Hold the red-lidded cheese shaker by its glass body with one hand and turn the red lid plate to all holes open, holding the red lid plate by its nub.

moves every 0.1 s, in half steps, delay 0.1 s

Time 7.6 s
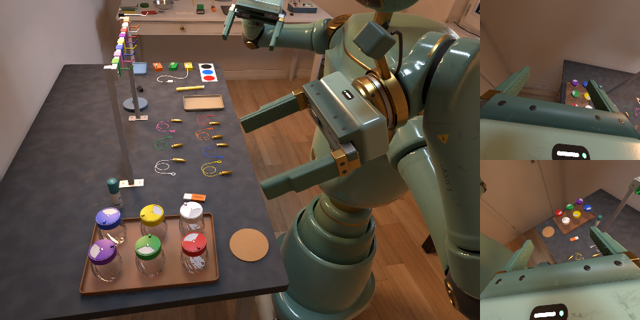C540 R509575451474555421404493527110e519600542 L505559322411542485484503599110e585596304

hold
L498516505500504500500
L495544512500512500500
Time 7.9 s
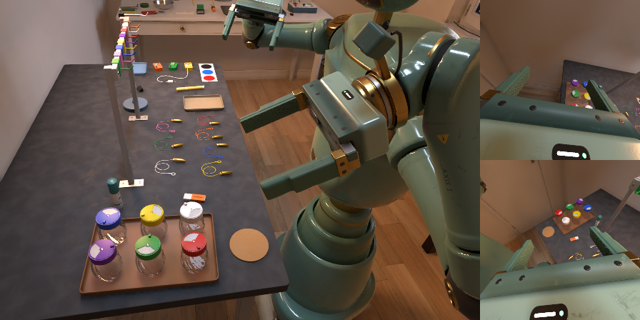C540 R509575451474555421404493527110e519600542 L505560322411542485485503599110e585597305

L490576521500522500500
R502498499 L487602529502528499500
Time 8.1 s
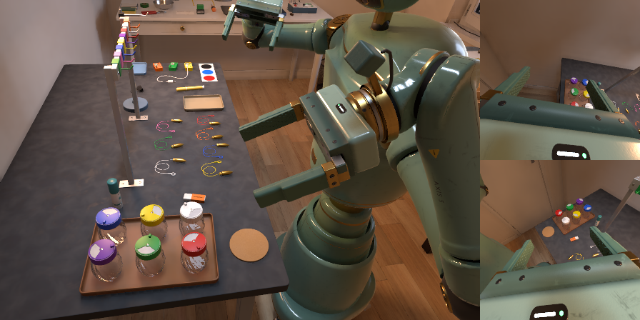C540 R508575451474555421404493527110e519600542 L504568324410542492493503600110e586605307

L486616536502530499500
L487618538503532501497
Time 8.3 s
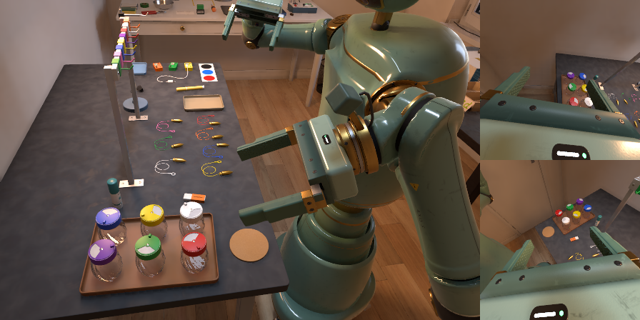C540 R509575451474555421404493527110e519600542 L502581327410543502503502600110e589617311

L487618538503530501500
L486616536503528501494
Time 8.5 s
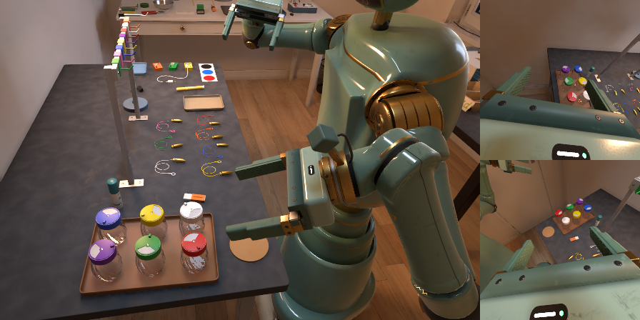C540 R509575451474555421404493527110e519600542 L500594331410542513515502599107e593628319

L486616536504528503500
L487618538504526503494
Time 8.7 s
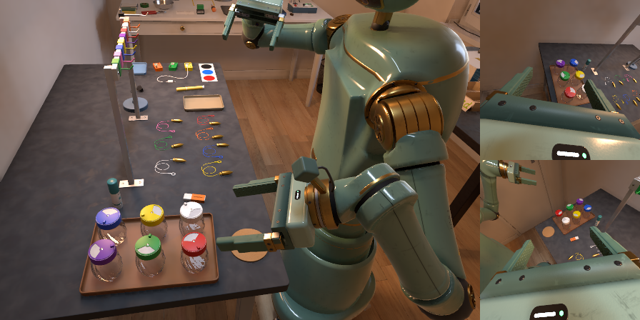C540 R509575451474555421404493527110e519600542 L499607335412541522525501597101e597636326

L487618538504524503500e531556572
L489616537504522504494e525548568
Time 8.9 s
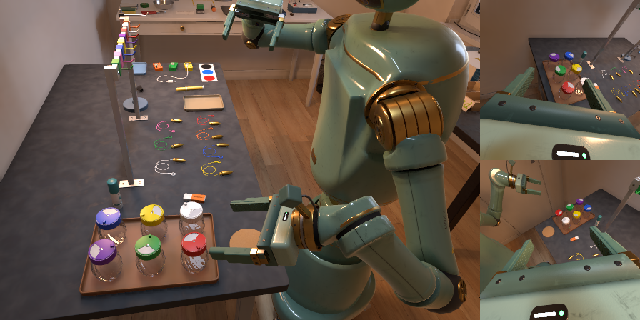C540 R509575451474555421404493527110e519599542 L497620339414540530533500594095e601642334

L487616538504520504500e524538562
L487616538502518504497e518528554
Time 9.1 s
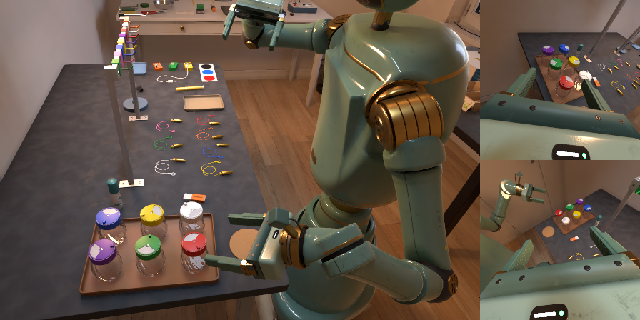C540 R509575451474555421404493527110e519600542 L496633343415538537540500592089e603647341

L491610536502516504500e511524546
L492604533502514504500e505520538
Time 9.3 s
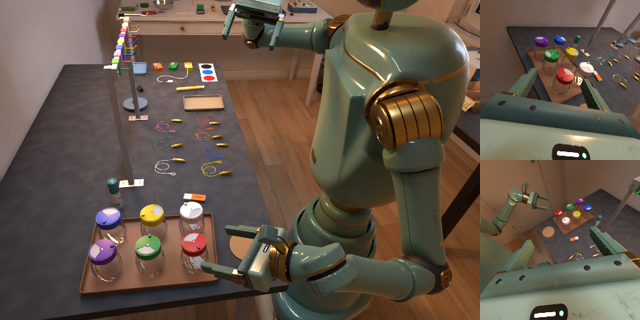C540 R509575451474555421404493527110e519600542 L495645347417536543546500589086e604649346

L491586527502512504500e501514529
L493566521501508502500e497510521
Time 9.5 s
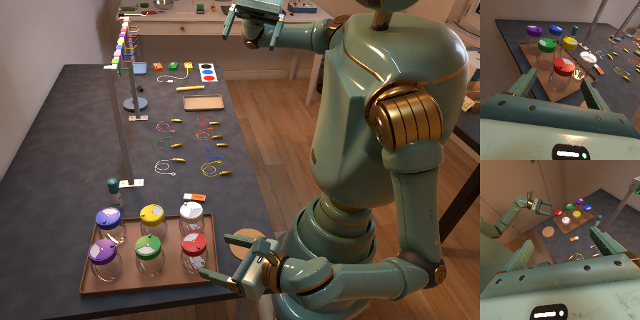C540 R508575451474555421404493527110e519599542 L494655350419535547550500587086e604651349

L498542514501504502500
L501518506500502500500
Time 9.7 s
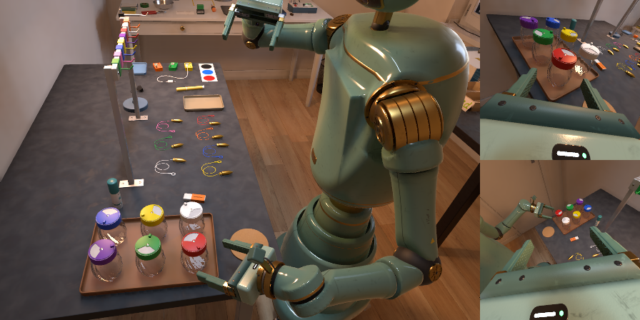C540 R509575451474555421404493527110e519600542 L493660352419534549552500586086e604652351

hold
hold
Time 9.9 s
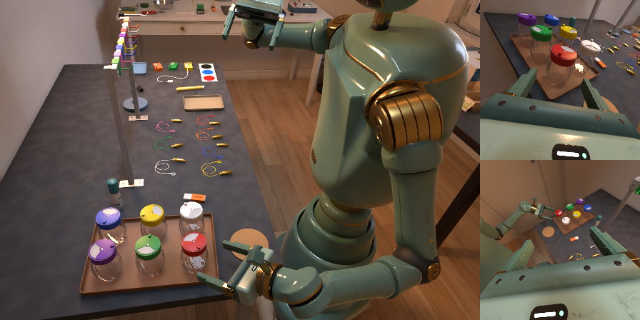C540 R509575451474555421404493527110e519600542 L493661352420534549552500585086e604652351

hold
hold
L502498499
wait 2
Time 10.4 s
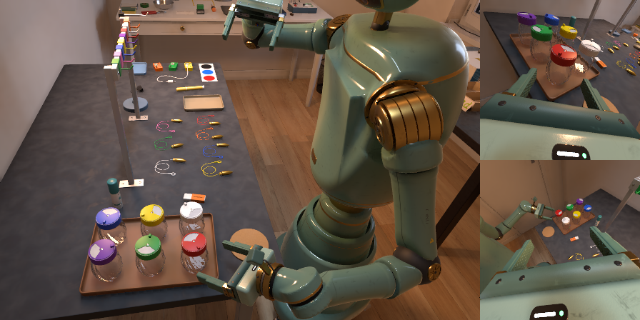C540 R509575451474555421404493527110e519600542 L493661352420534549552500585086e604652351

L498498501
L486504507
L472512516
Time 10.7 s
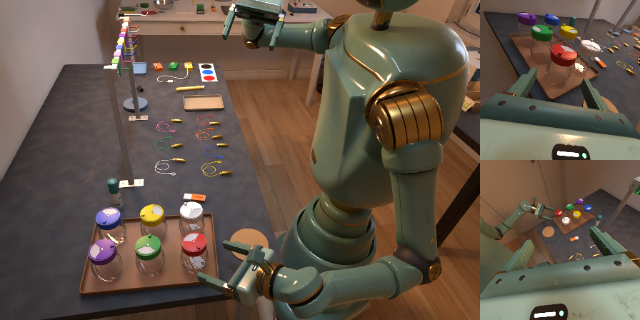C540 R509575451474555421404493527110e519600542 L493661352420534549552500585086e603652351

L464518522
L463518525
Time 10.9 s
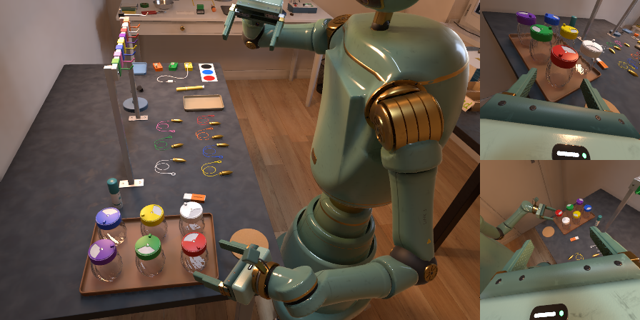C540 R509575451474555421404493527110e519600542 L489663354420534549552500585086e600653352

L463520525
L463518525
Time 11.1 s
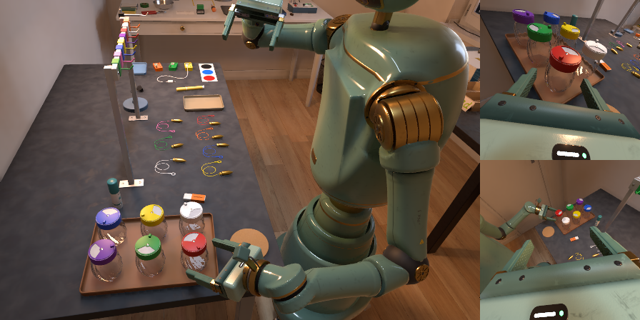C540 R509575451474555421404493527110e519600542 L485665357420534549552500585086e596654353

L469514520
L479510512
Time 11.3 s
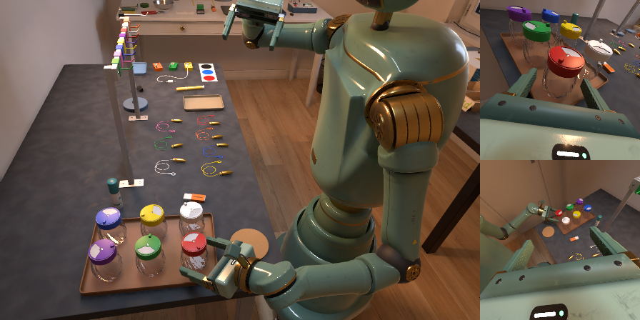C540 R509575451474555421404493527110e519600542 L481667360420534549552500585086e593655354

L489504505
hold
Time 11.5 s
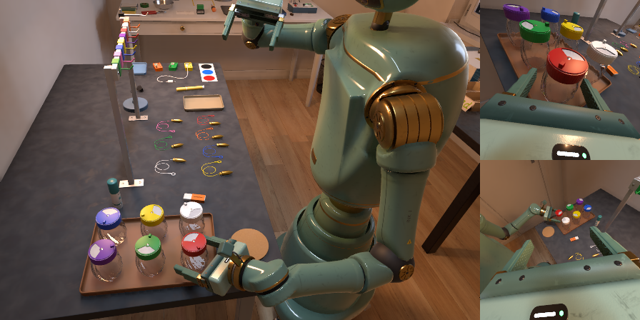C540 R509575451474555421404493527110e519600542 L479668361420534549552500585086e592656354

hold
L502498499500500500460
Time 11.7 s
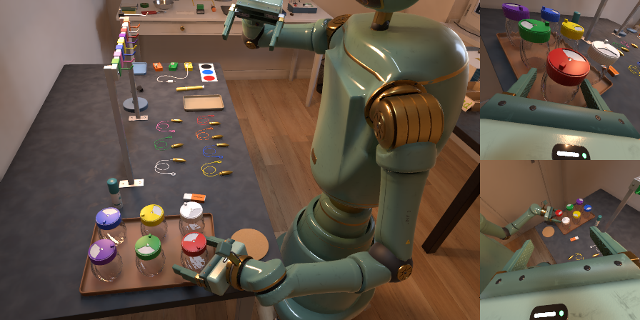C540 R509575451474555421404493527110e519600542 L479668361420534549552500585086e592656354

L502498499500500500460
L500498500500500500460
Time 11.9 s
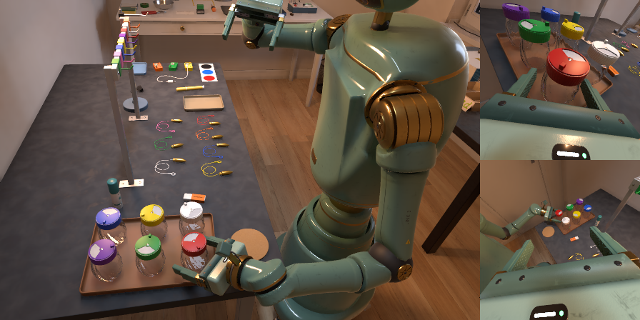C540 R509575451474555421404493527110e519600542 L479668361420534549552500585069e592655354

L500498500500500500490
L501498502498500501490
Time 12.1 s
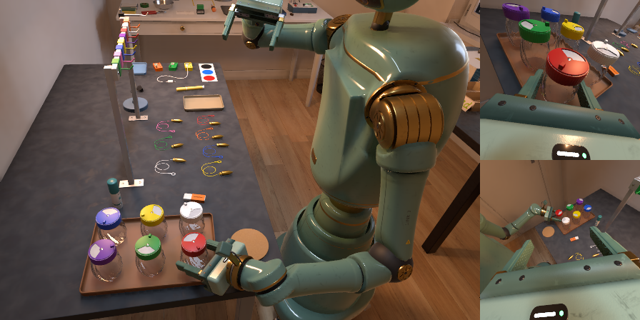C540 R509575451474555421404493527110e519600542 L479668361420535549552500585064e592655354

L503498501498500501490
hold
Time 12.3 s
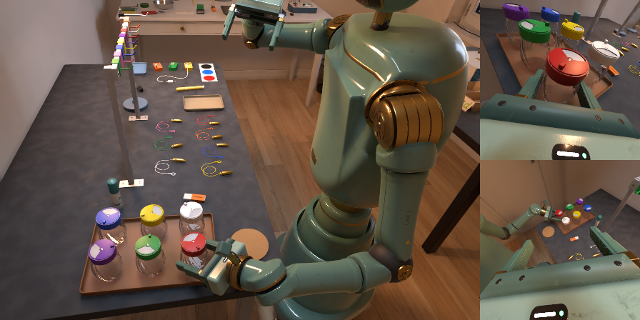C540 R508575451474555421404493527110e519600542 L479668361420535549552500585064e592655354

hold
L500500500
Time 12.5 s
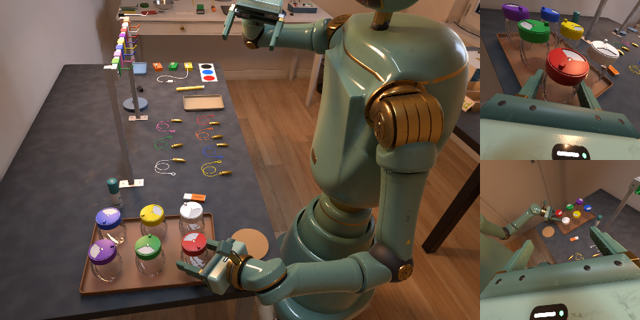C540 R509575451474555421404493527110e519600542 L479668361420535549552500585064e592655354

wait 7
R500516482509496500500 L504488498e500502504
R499536458518492500500 L510472497
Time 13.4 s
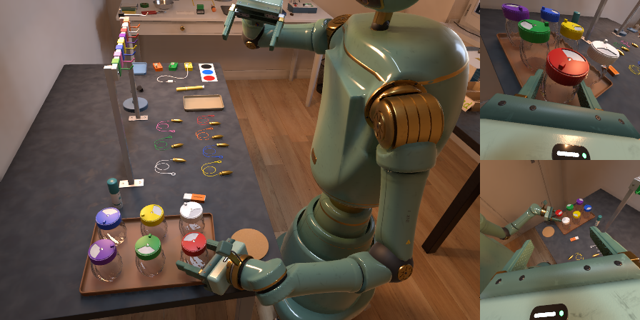C540 R509575451474556421404493526110e518599541 L479668361420535549552500585064e592656354

R498554436525490501500 L529460495501502502500
R497566426532488502497 L548458498501508502500
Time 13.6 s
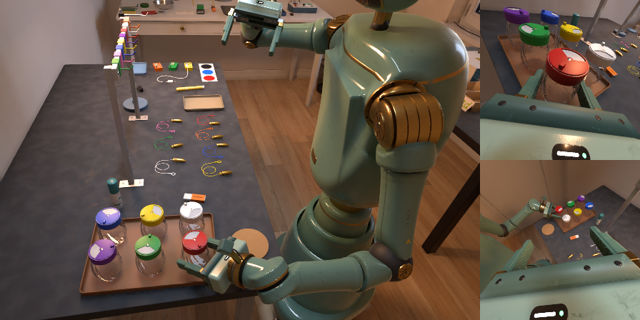C540 R508580445477562425403491522110e515597536 L481664361420535549552500585064e594655353

R498572419535486503500 L563468523502520499500
R495574418536486505484 L568482551502532499500
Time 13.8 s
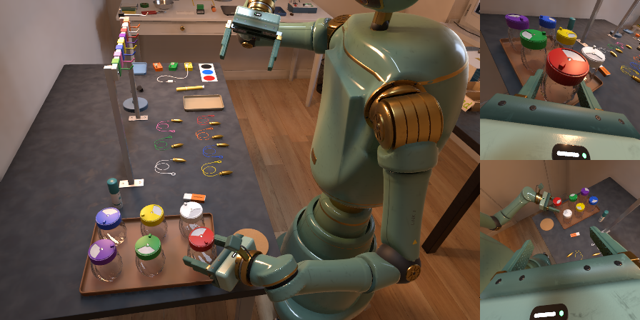C540 R508588437480571432402488516107e512593529 L487660361422534552555500583064e599653351

R494574420534486506500 L557492579500536500500
R495574422534486506485e479476408 L543496597500534500500e509498500
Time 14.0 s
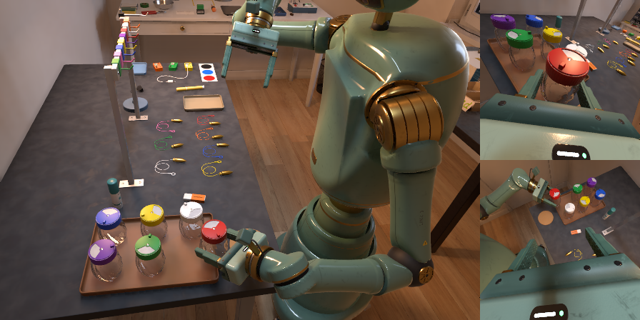C540 R507596428482579441402485509091e509590520 L493659367429535561565500576064e602651349

R494574425535488507500e483478403 L530500606501530502500e497506513
R494574425533488508489 L520502608501526502500e490510516
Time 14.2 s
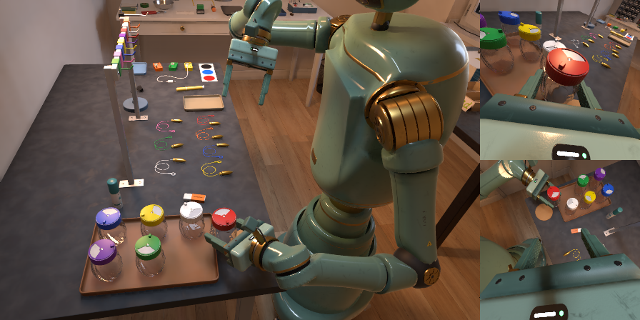C540 R507604420484585451402482502076e507588509 L497659378436535569573500568064e602652350

R493570428531490509500 L512500606500520500500e483512520
R494564434529492508500 L507498599502516499500e480514523
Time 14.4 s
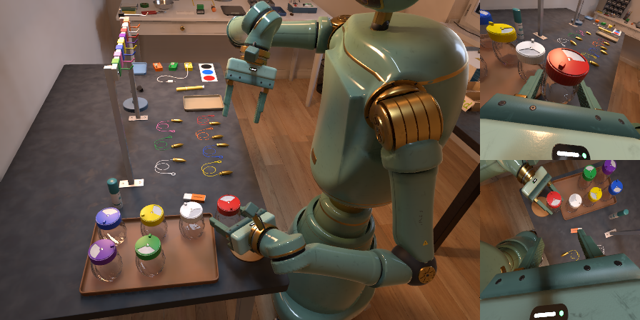C540 R506612412483590461402480495065e506585499 L499659390442535574579500561064e601653352

R495550449522492509500 L502498581500512500500e482514522
R497536463517494507500 L502498562
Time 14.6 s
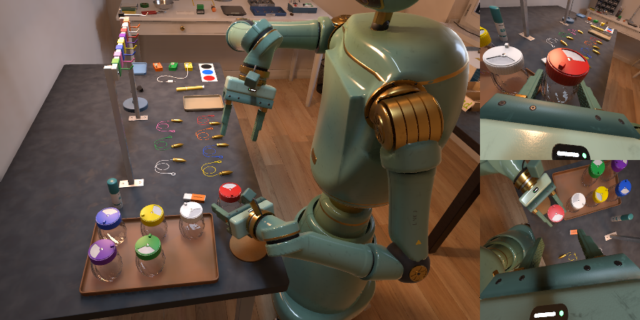C540 R505619405482594470403478490065e507584490 L499659400446534577582500557064e599655355

R499518480 L502498535500504500500
hold
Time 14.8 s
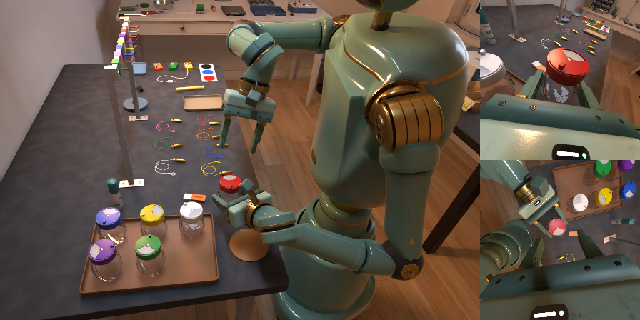C540 R505622402480595475404476486065e508583486 L499659405448535578583500556064e598655356

R500500500
hold
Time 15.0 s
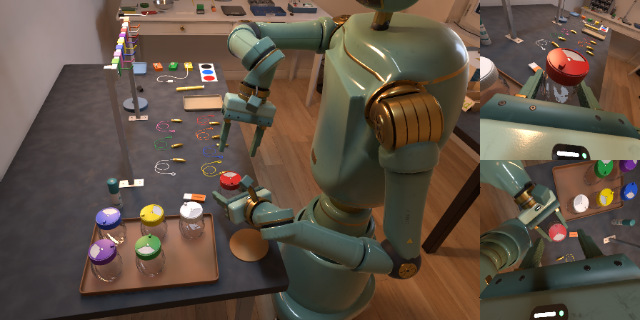C540 R505622401480595475404476487065e508583486 L499659406448535578583500555064e598655356

R499502498502500499500
R496520491510500493500
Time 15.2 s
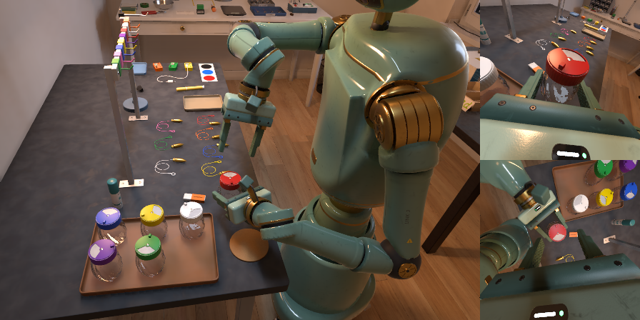C540 R505622401480595475404476487065e508583486 L499659406448535578583500555064e598655356

R492540484519502484500
R491554482525504479500
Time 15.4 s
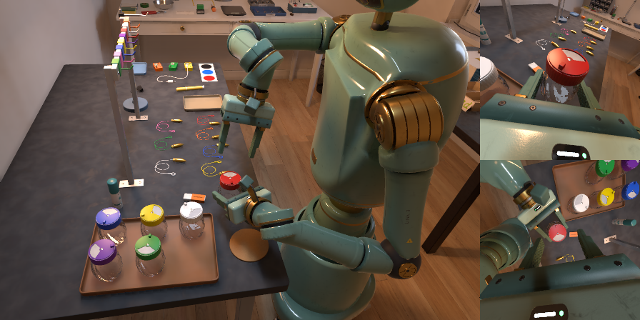C540 R504625400483596479403480486065e509583482 L499659406448535578583500555064e598655356

R496558487527504478500
R499548494522502482500
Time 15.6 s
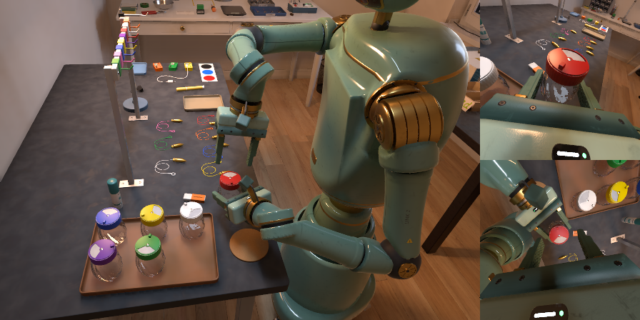C540 R503632398492599490402490486065e511584475 L499659406448535578583500555064e598655356

R501534502516502488500
R502518504508502494500
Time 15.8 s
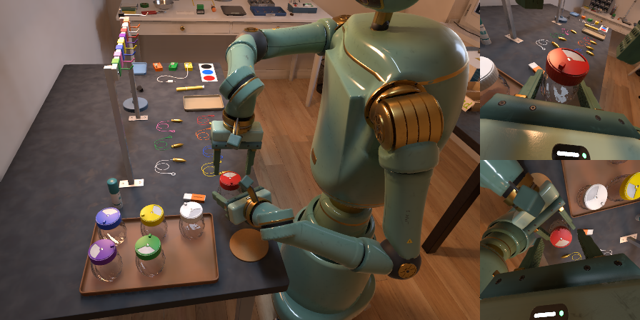C540 R503637398498600498401498486065e513584471 L499659406448535578583500555064e598655356

hold
R502500499500500500500
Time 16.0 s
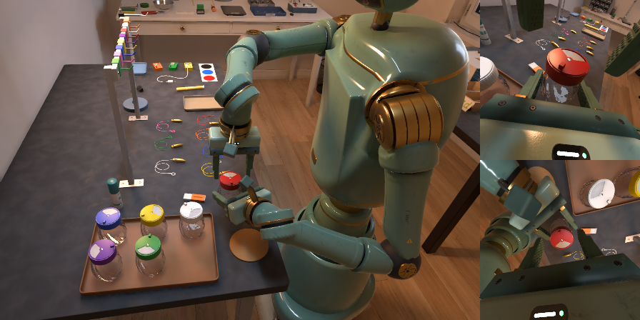C540 R503638398500600500401500487065e513585470 L499659406448535578583500555064e597655356

hold
hold
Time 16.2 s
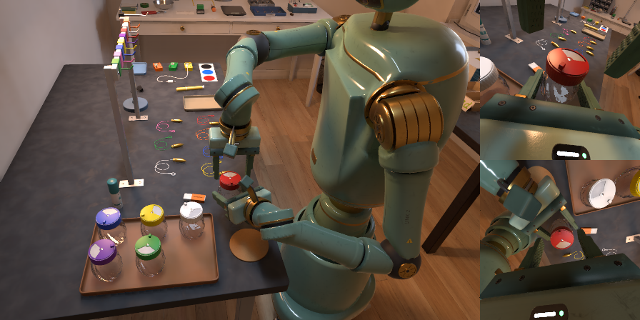C540 R503638398500600500401500487065e513585470 L499659406448535578583500555064e598655356

R501512502500500500460
R501524502500500500460
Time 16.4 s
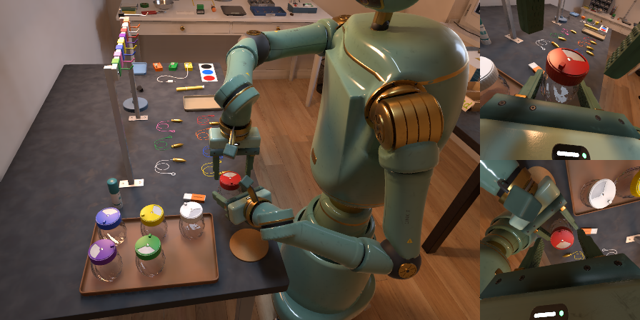C540 R503638398500600500401500487065e513585470 L499659406448535578583500555064e598655356

R501524502500500500461
R500518500
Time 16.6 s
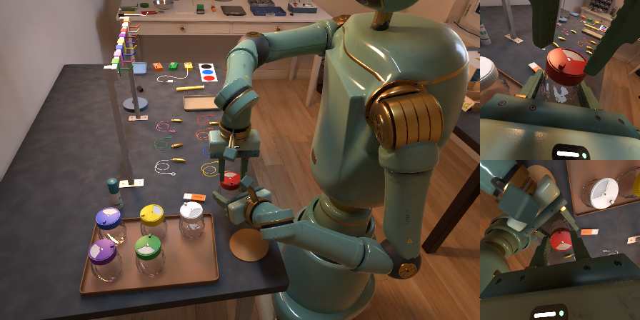C540 R503642398500600500401500487026e514587470 L499659406448535578583500555064e598655356

hold
hold
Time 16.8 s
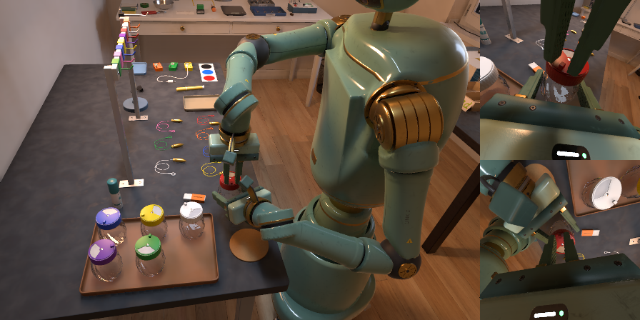C540 R503643398500600500401500487016e514588470 L499659406448535578583500555064e598655356

R501498502500500500484
hold
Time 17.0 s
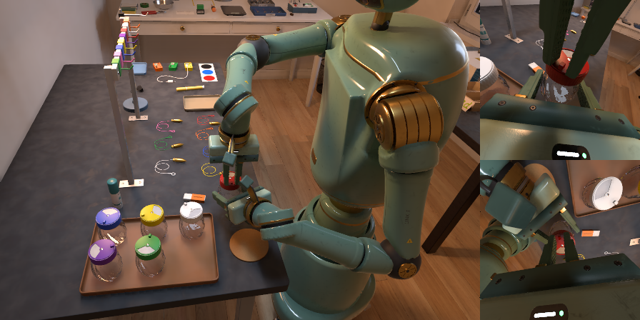C540 R503643398500600500401500487005e514588470 L499659406448535578583500555064e597655356

hold
hold
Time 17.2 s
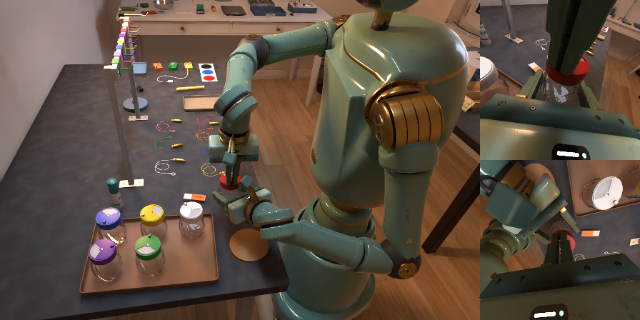C540 R503643398500600500401500487004e514588470 L499659406448535578583500555064e597655356

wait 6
R498498501500516500500
R496498500500536500500
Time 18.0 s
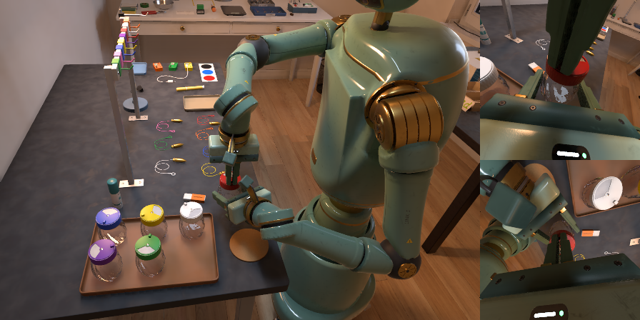C540 R503643398500600500400500491004e514588470 L499659406448535578583500555064e597655356

R492498502500556500500
R488498504500568500500e502516499
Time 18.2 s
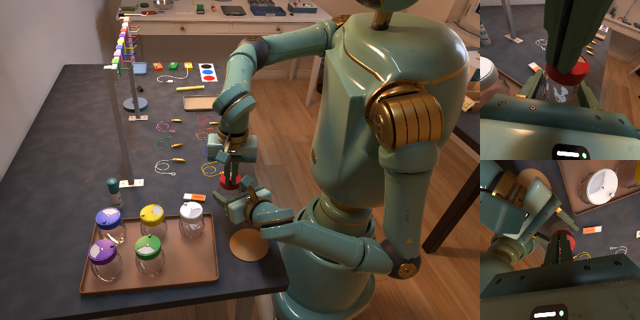C540 R502643398500600500401500511004e514589470 L499659406448535578583500555064e597655356

R489500505500574500500e501520502
R490500507501574502500e501516502 L500500500
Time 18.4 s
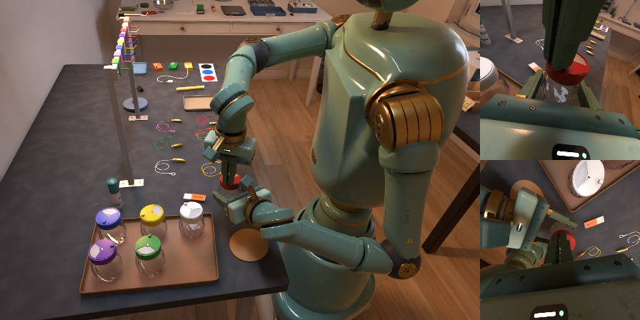C540 R500643399500600500407501537004e514591470 L499659406448535578583500555064e597655356

R488500508503574501500e499504503
R491498509502574499500e498498505
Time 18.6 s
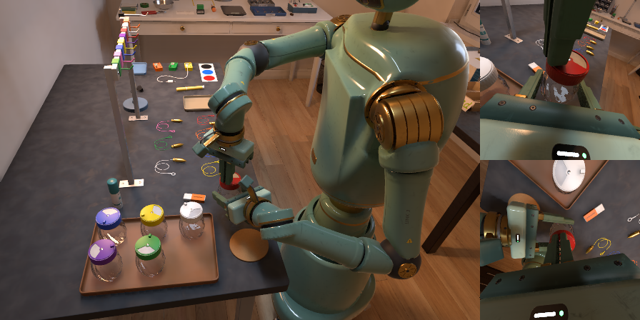C540 R499643399500600500421500562004e514592470 L499659406448535578583500555064e597655356

R492498511500574500500
R493498512500574500500
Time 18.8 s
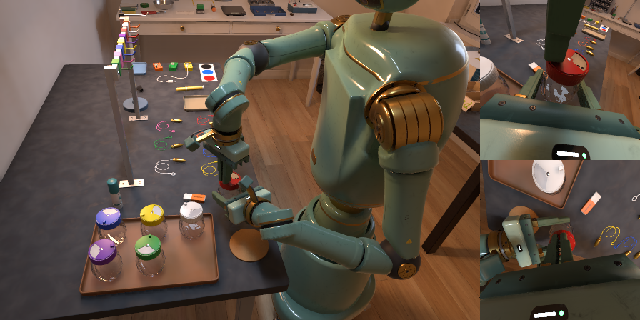C540 R498643400500600500441500581004e513592471 L499659406448535578583500555064e597655356

R495498513500574500500e495498512
R496498515503574501500
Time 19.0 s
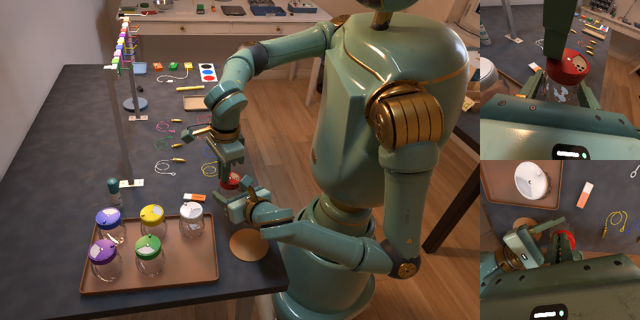C540 R497643402500600499466501594004e513593473 L499659406448535578583500555064e597655356

R498498514503574501500e495496512
R501498515500574500500e494502514
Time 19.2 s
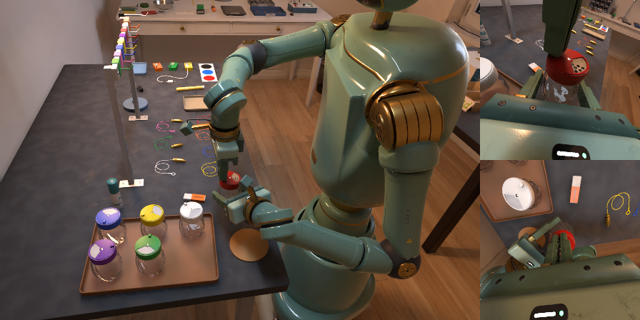C540 R497643403500600500493500600004e512592474 L499659406448535578583500555064e597655356

R503498514500570500500e494500514
R504498512502562499500e496496511
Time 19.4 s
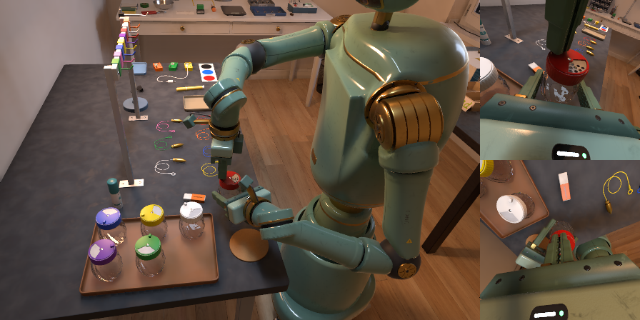C540 R497643404500600499519501598004e512593476 L499659406448535578583500555064e597655356

R504498509502548499500
R504498507502532499500
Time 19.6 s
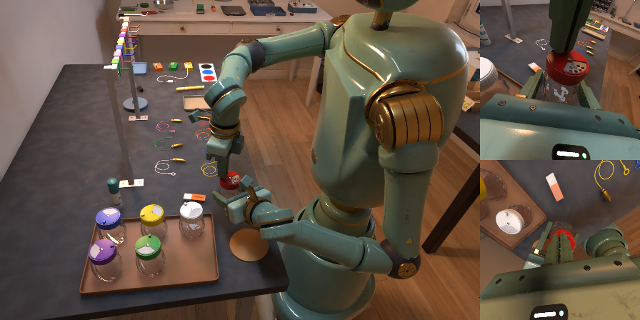C540 R497643405500600500538500593004e511593477 L499659406448535578583500555064e597655356

R503498505500516500500
hold
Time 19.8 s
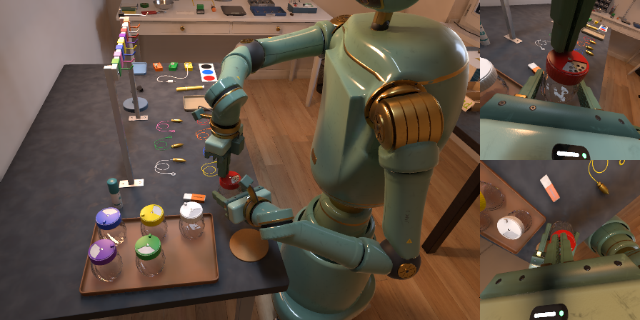C540 R498643406500600499544501590004e511593477 L499659406449535579584500554064e597655356

hold
hold
R500498500500500500500
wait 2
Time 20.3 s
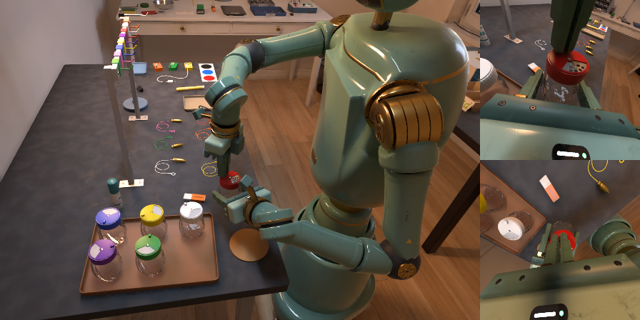C540 R497643405500600499544501590004e511593477 L499659406449535579584500555064e597655356

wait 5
R500498500500500500516
hold
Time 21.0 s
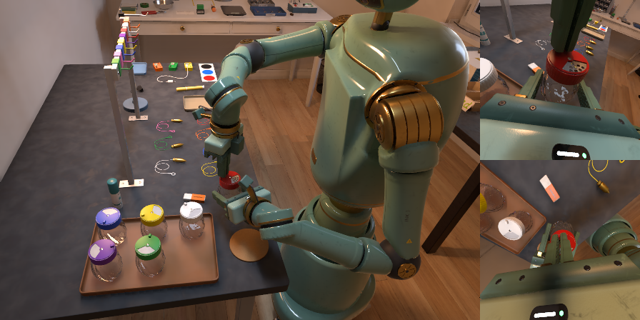C540 R497643405500600499544501590015e511593477 L499659406449535578584500555064e597655356

hold
R503500501
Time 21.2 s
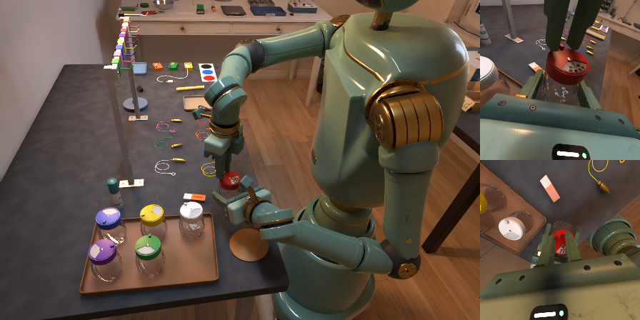C540 R497643405500600499544501590020e511593477 L499659406448535578583500555064e597655356

R503494501
R503472505
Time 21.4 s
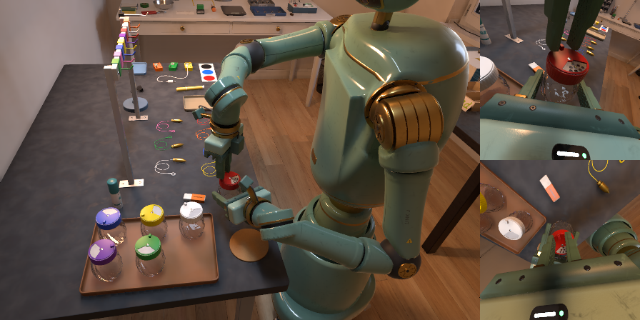C540 R498643405500600499544501590020e511593477 L499659406448535578583500555064e597655356

R506448508499500503500 L502498495
R510436511496500506500 L501498475501496502500
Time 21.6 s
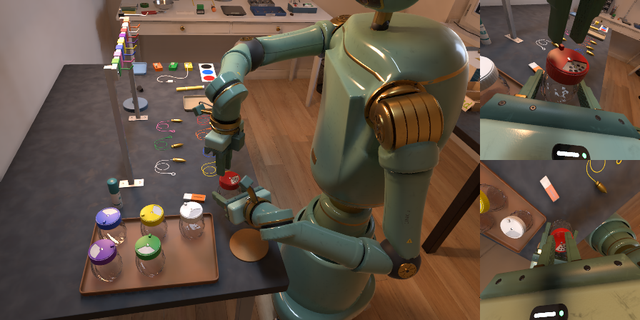C540 R498638406499600498544502590020e510590479 L499659405448535578583500555064e598655356

R515434513493500508500 L502498450500494500500
R520434519487500511500 L501496426500490500500
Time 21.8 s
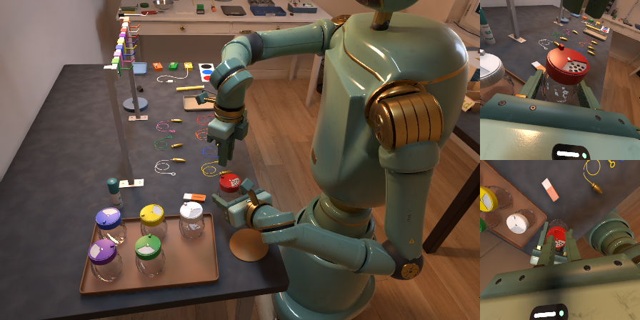C540 R499631408496600496544506590020e509586481 L499659400446534577582500557064e599654354

R523438524485500514500 L498496410500488500500e518486478
R526444530483500515500 L492498403500484500500e514490484
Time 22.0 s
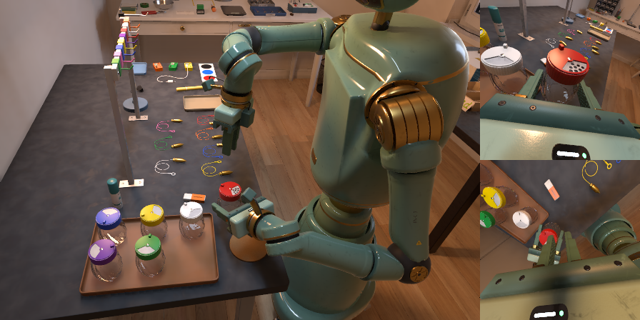C540 R502624410491599490544513589020e508584487 L499659390443534575579500561064e601653351

R527450531481500516500 L486498404500480500500
R528458531483500515500 L480496410500478500500
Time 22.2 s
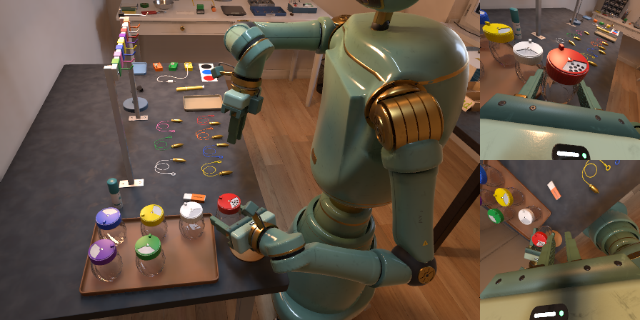C540 R505618413484597483542522588020e507584493 L498659380438534570575500566064e602652350

R524468526485500514500 L473498413500474500500
R514482515 L459500418500470500500
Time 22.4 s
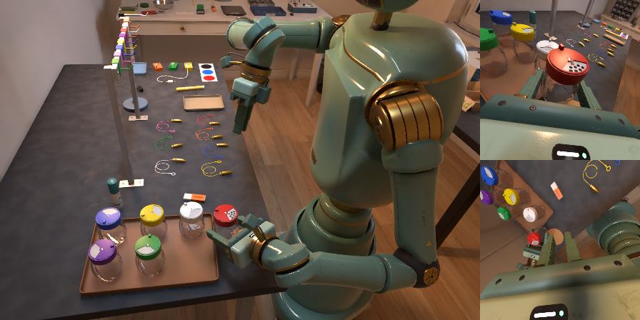C540 R507615416479595477541530586020e506584498 L495658370432534564569500573064e602651348

L447504433500468500500e473514518
L438514457498472501500
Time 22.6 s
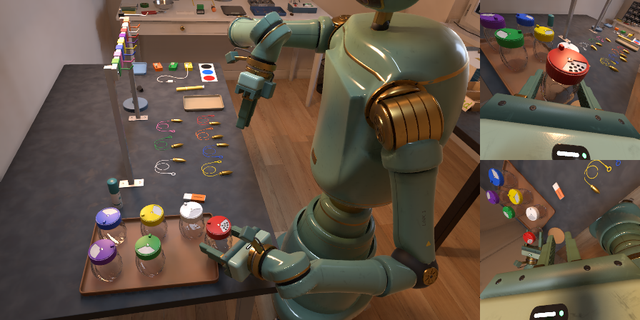C540 R508614417478595476541531586020e506584498 L490659363425534556560499580064e600652350

R503502501500500500500 L441524480498480501500
R503500501 L454532498500488500500
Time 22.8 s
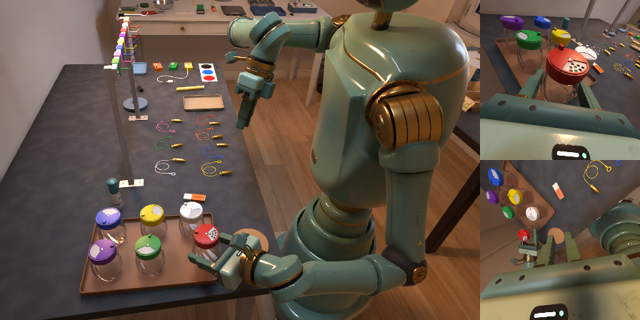C540 R508614417478595476541531586020e506584498 L483662360421534551554500584064e595654352

L470534506
L486528507
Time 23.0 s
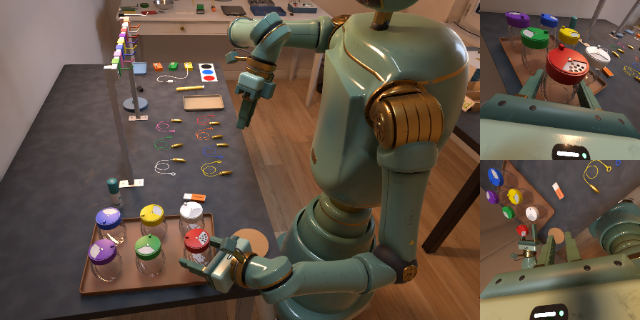C540 R508614417478595476541531586020e506584498 L480666360420534549552500585064e593655354

L496518504
hold
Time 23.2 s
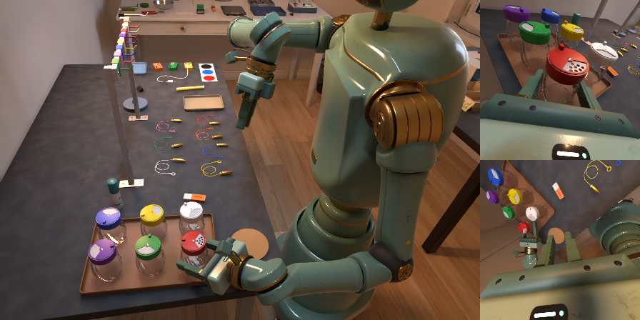C540 R508614417478595476541531586020e506584498 L479668361420534549552500585064e592656354

hold
hold
L502502499500500500522
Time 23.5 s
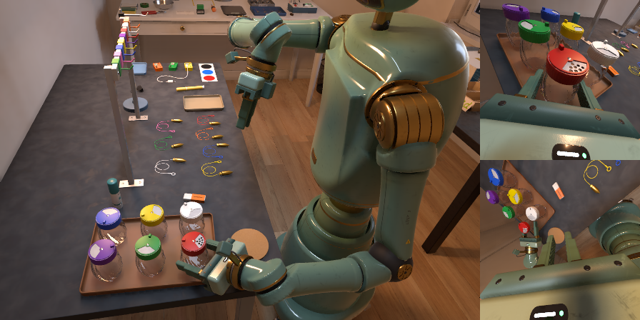C540 R508614417478595476541531586020e506584498 L479668361420534549552500586064e592656354

hold
L500500500
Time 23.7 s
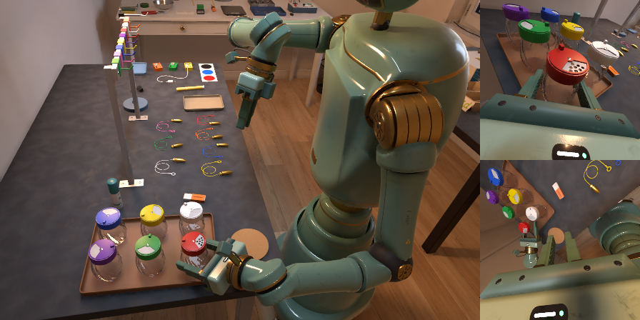C540 R508614417478595476541531586020e506584498 L479668361420534549552500586086e592656354

hold
L504496498
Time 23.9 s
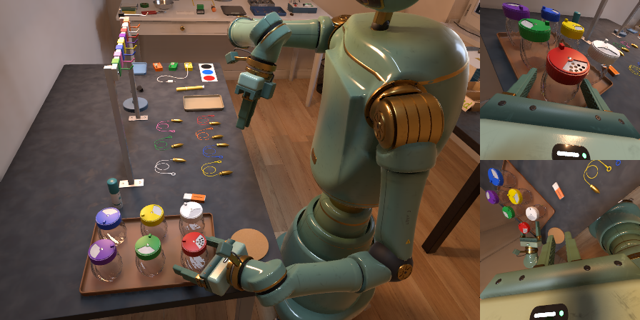C540 R508614417478595476541531586020e506584498 L479668361420534549552500586086e592656354

L518490491
L533484481
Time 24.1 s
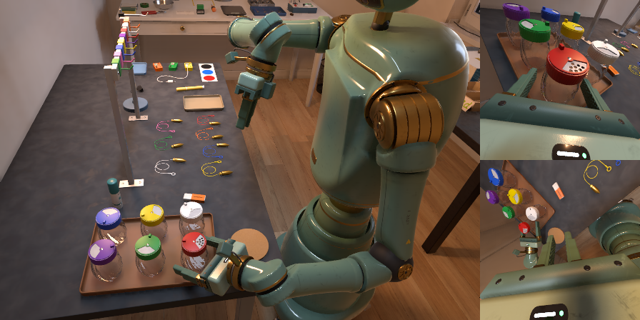C540 R508614417478595476541531586020e506584498 L481667360420534549552500586086e594655354

L548478472e539490489
L557472465e546486489
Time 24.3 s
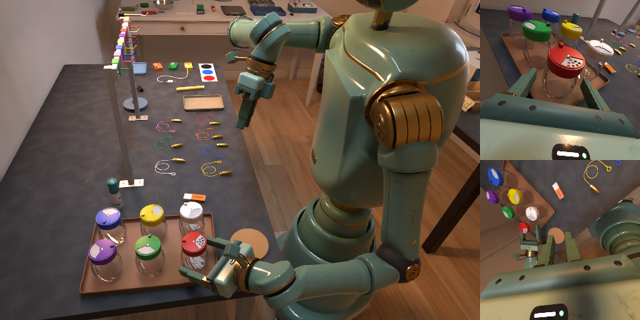C540 R508614417478595476541531586020e506584498 L486665357420534549552500586086e598654353

L560468464e548482485
L559466466500502500500e547480483
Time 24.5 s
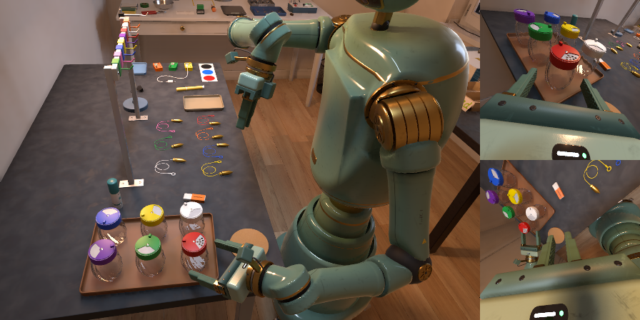C540 R508614417478595476541531586020e506584498 L492662353420534548552500586086e603652351

L550470471
L536476478
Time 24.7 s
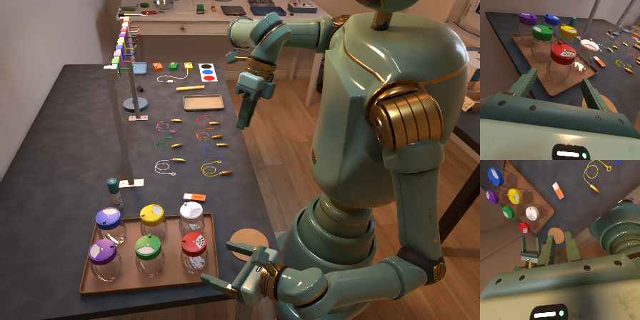C540 R508614417478595476541531586020e506584498 L498658350420535549552500585086e608650350

L520486490
L507494496
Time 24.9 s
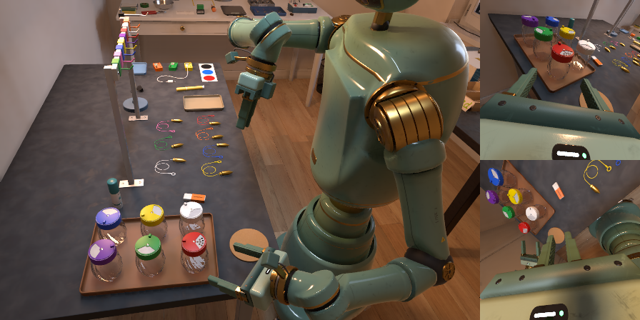C540 R508614417478595476541531586020e506584498 L500657348420534549552500585086e610649349

hold
hold
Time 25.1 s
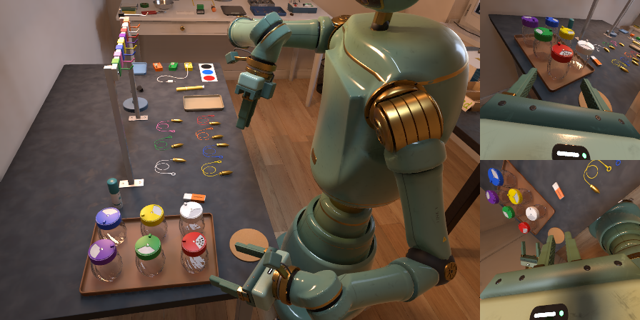C540 R508614417478595476541531586020e506584498 L500657348420534549552500585086e610649349

hold
hold
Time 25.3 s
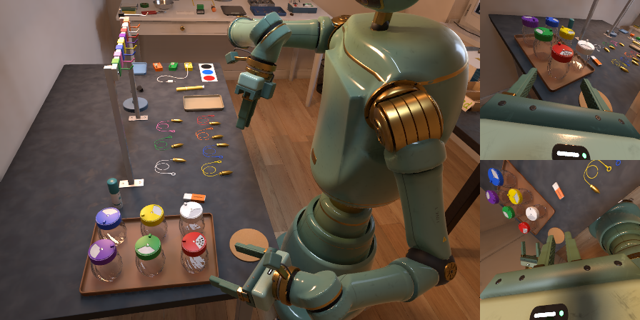C540 R508614417478595476541531586020e506584498 L500657348420534549552500585086e610649349

hold
hold
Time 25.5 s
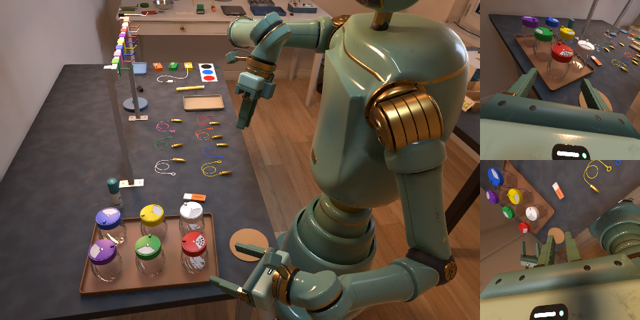C540 R508614417478595476541531586020e506584498 L500657348420534549552500585086e610649349

hold
hold
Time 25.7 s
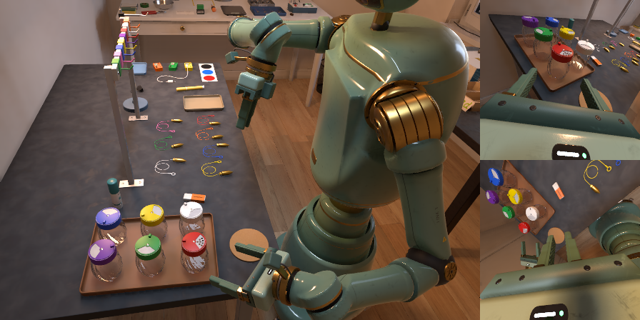C540 R508614417478595476541531586020e506584498 L500657348420534549552500585086e610649349

hold
hold
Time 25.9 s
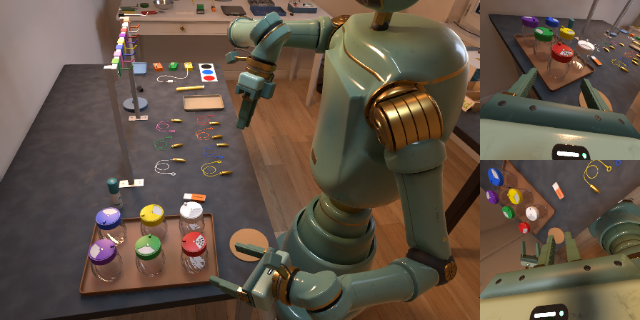C540 R508614417478595476541531586020e506584498 L500657348420534549552500585086e610649349

done
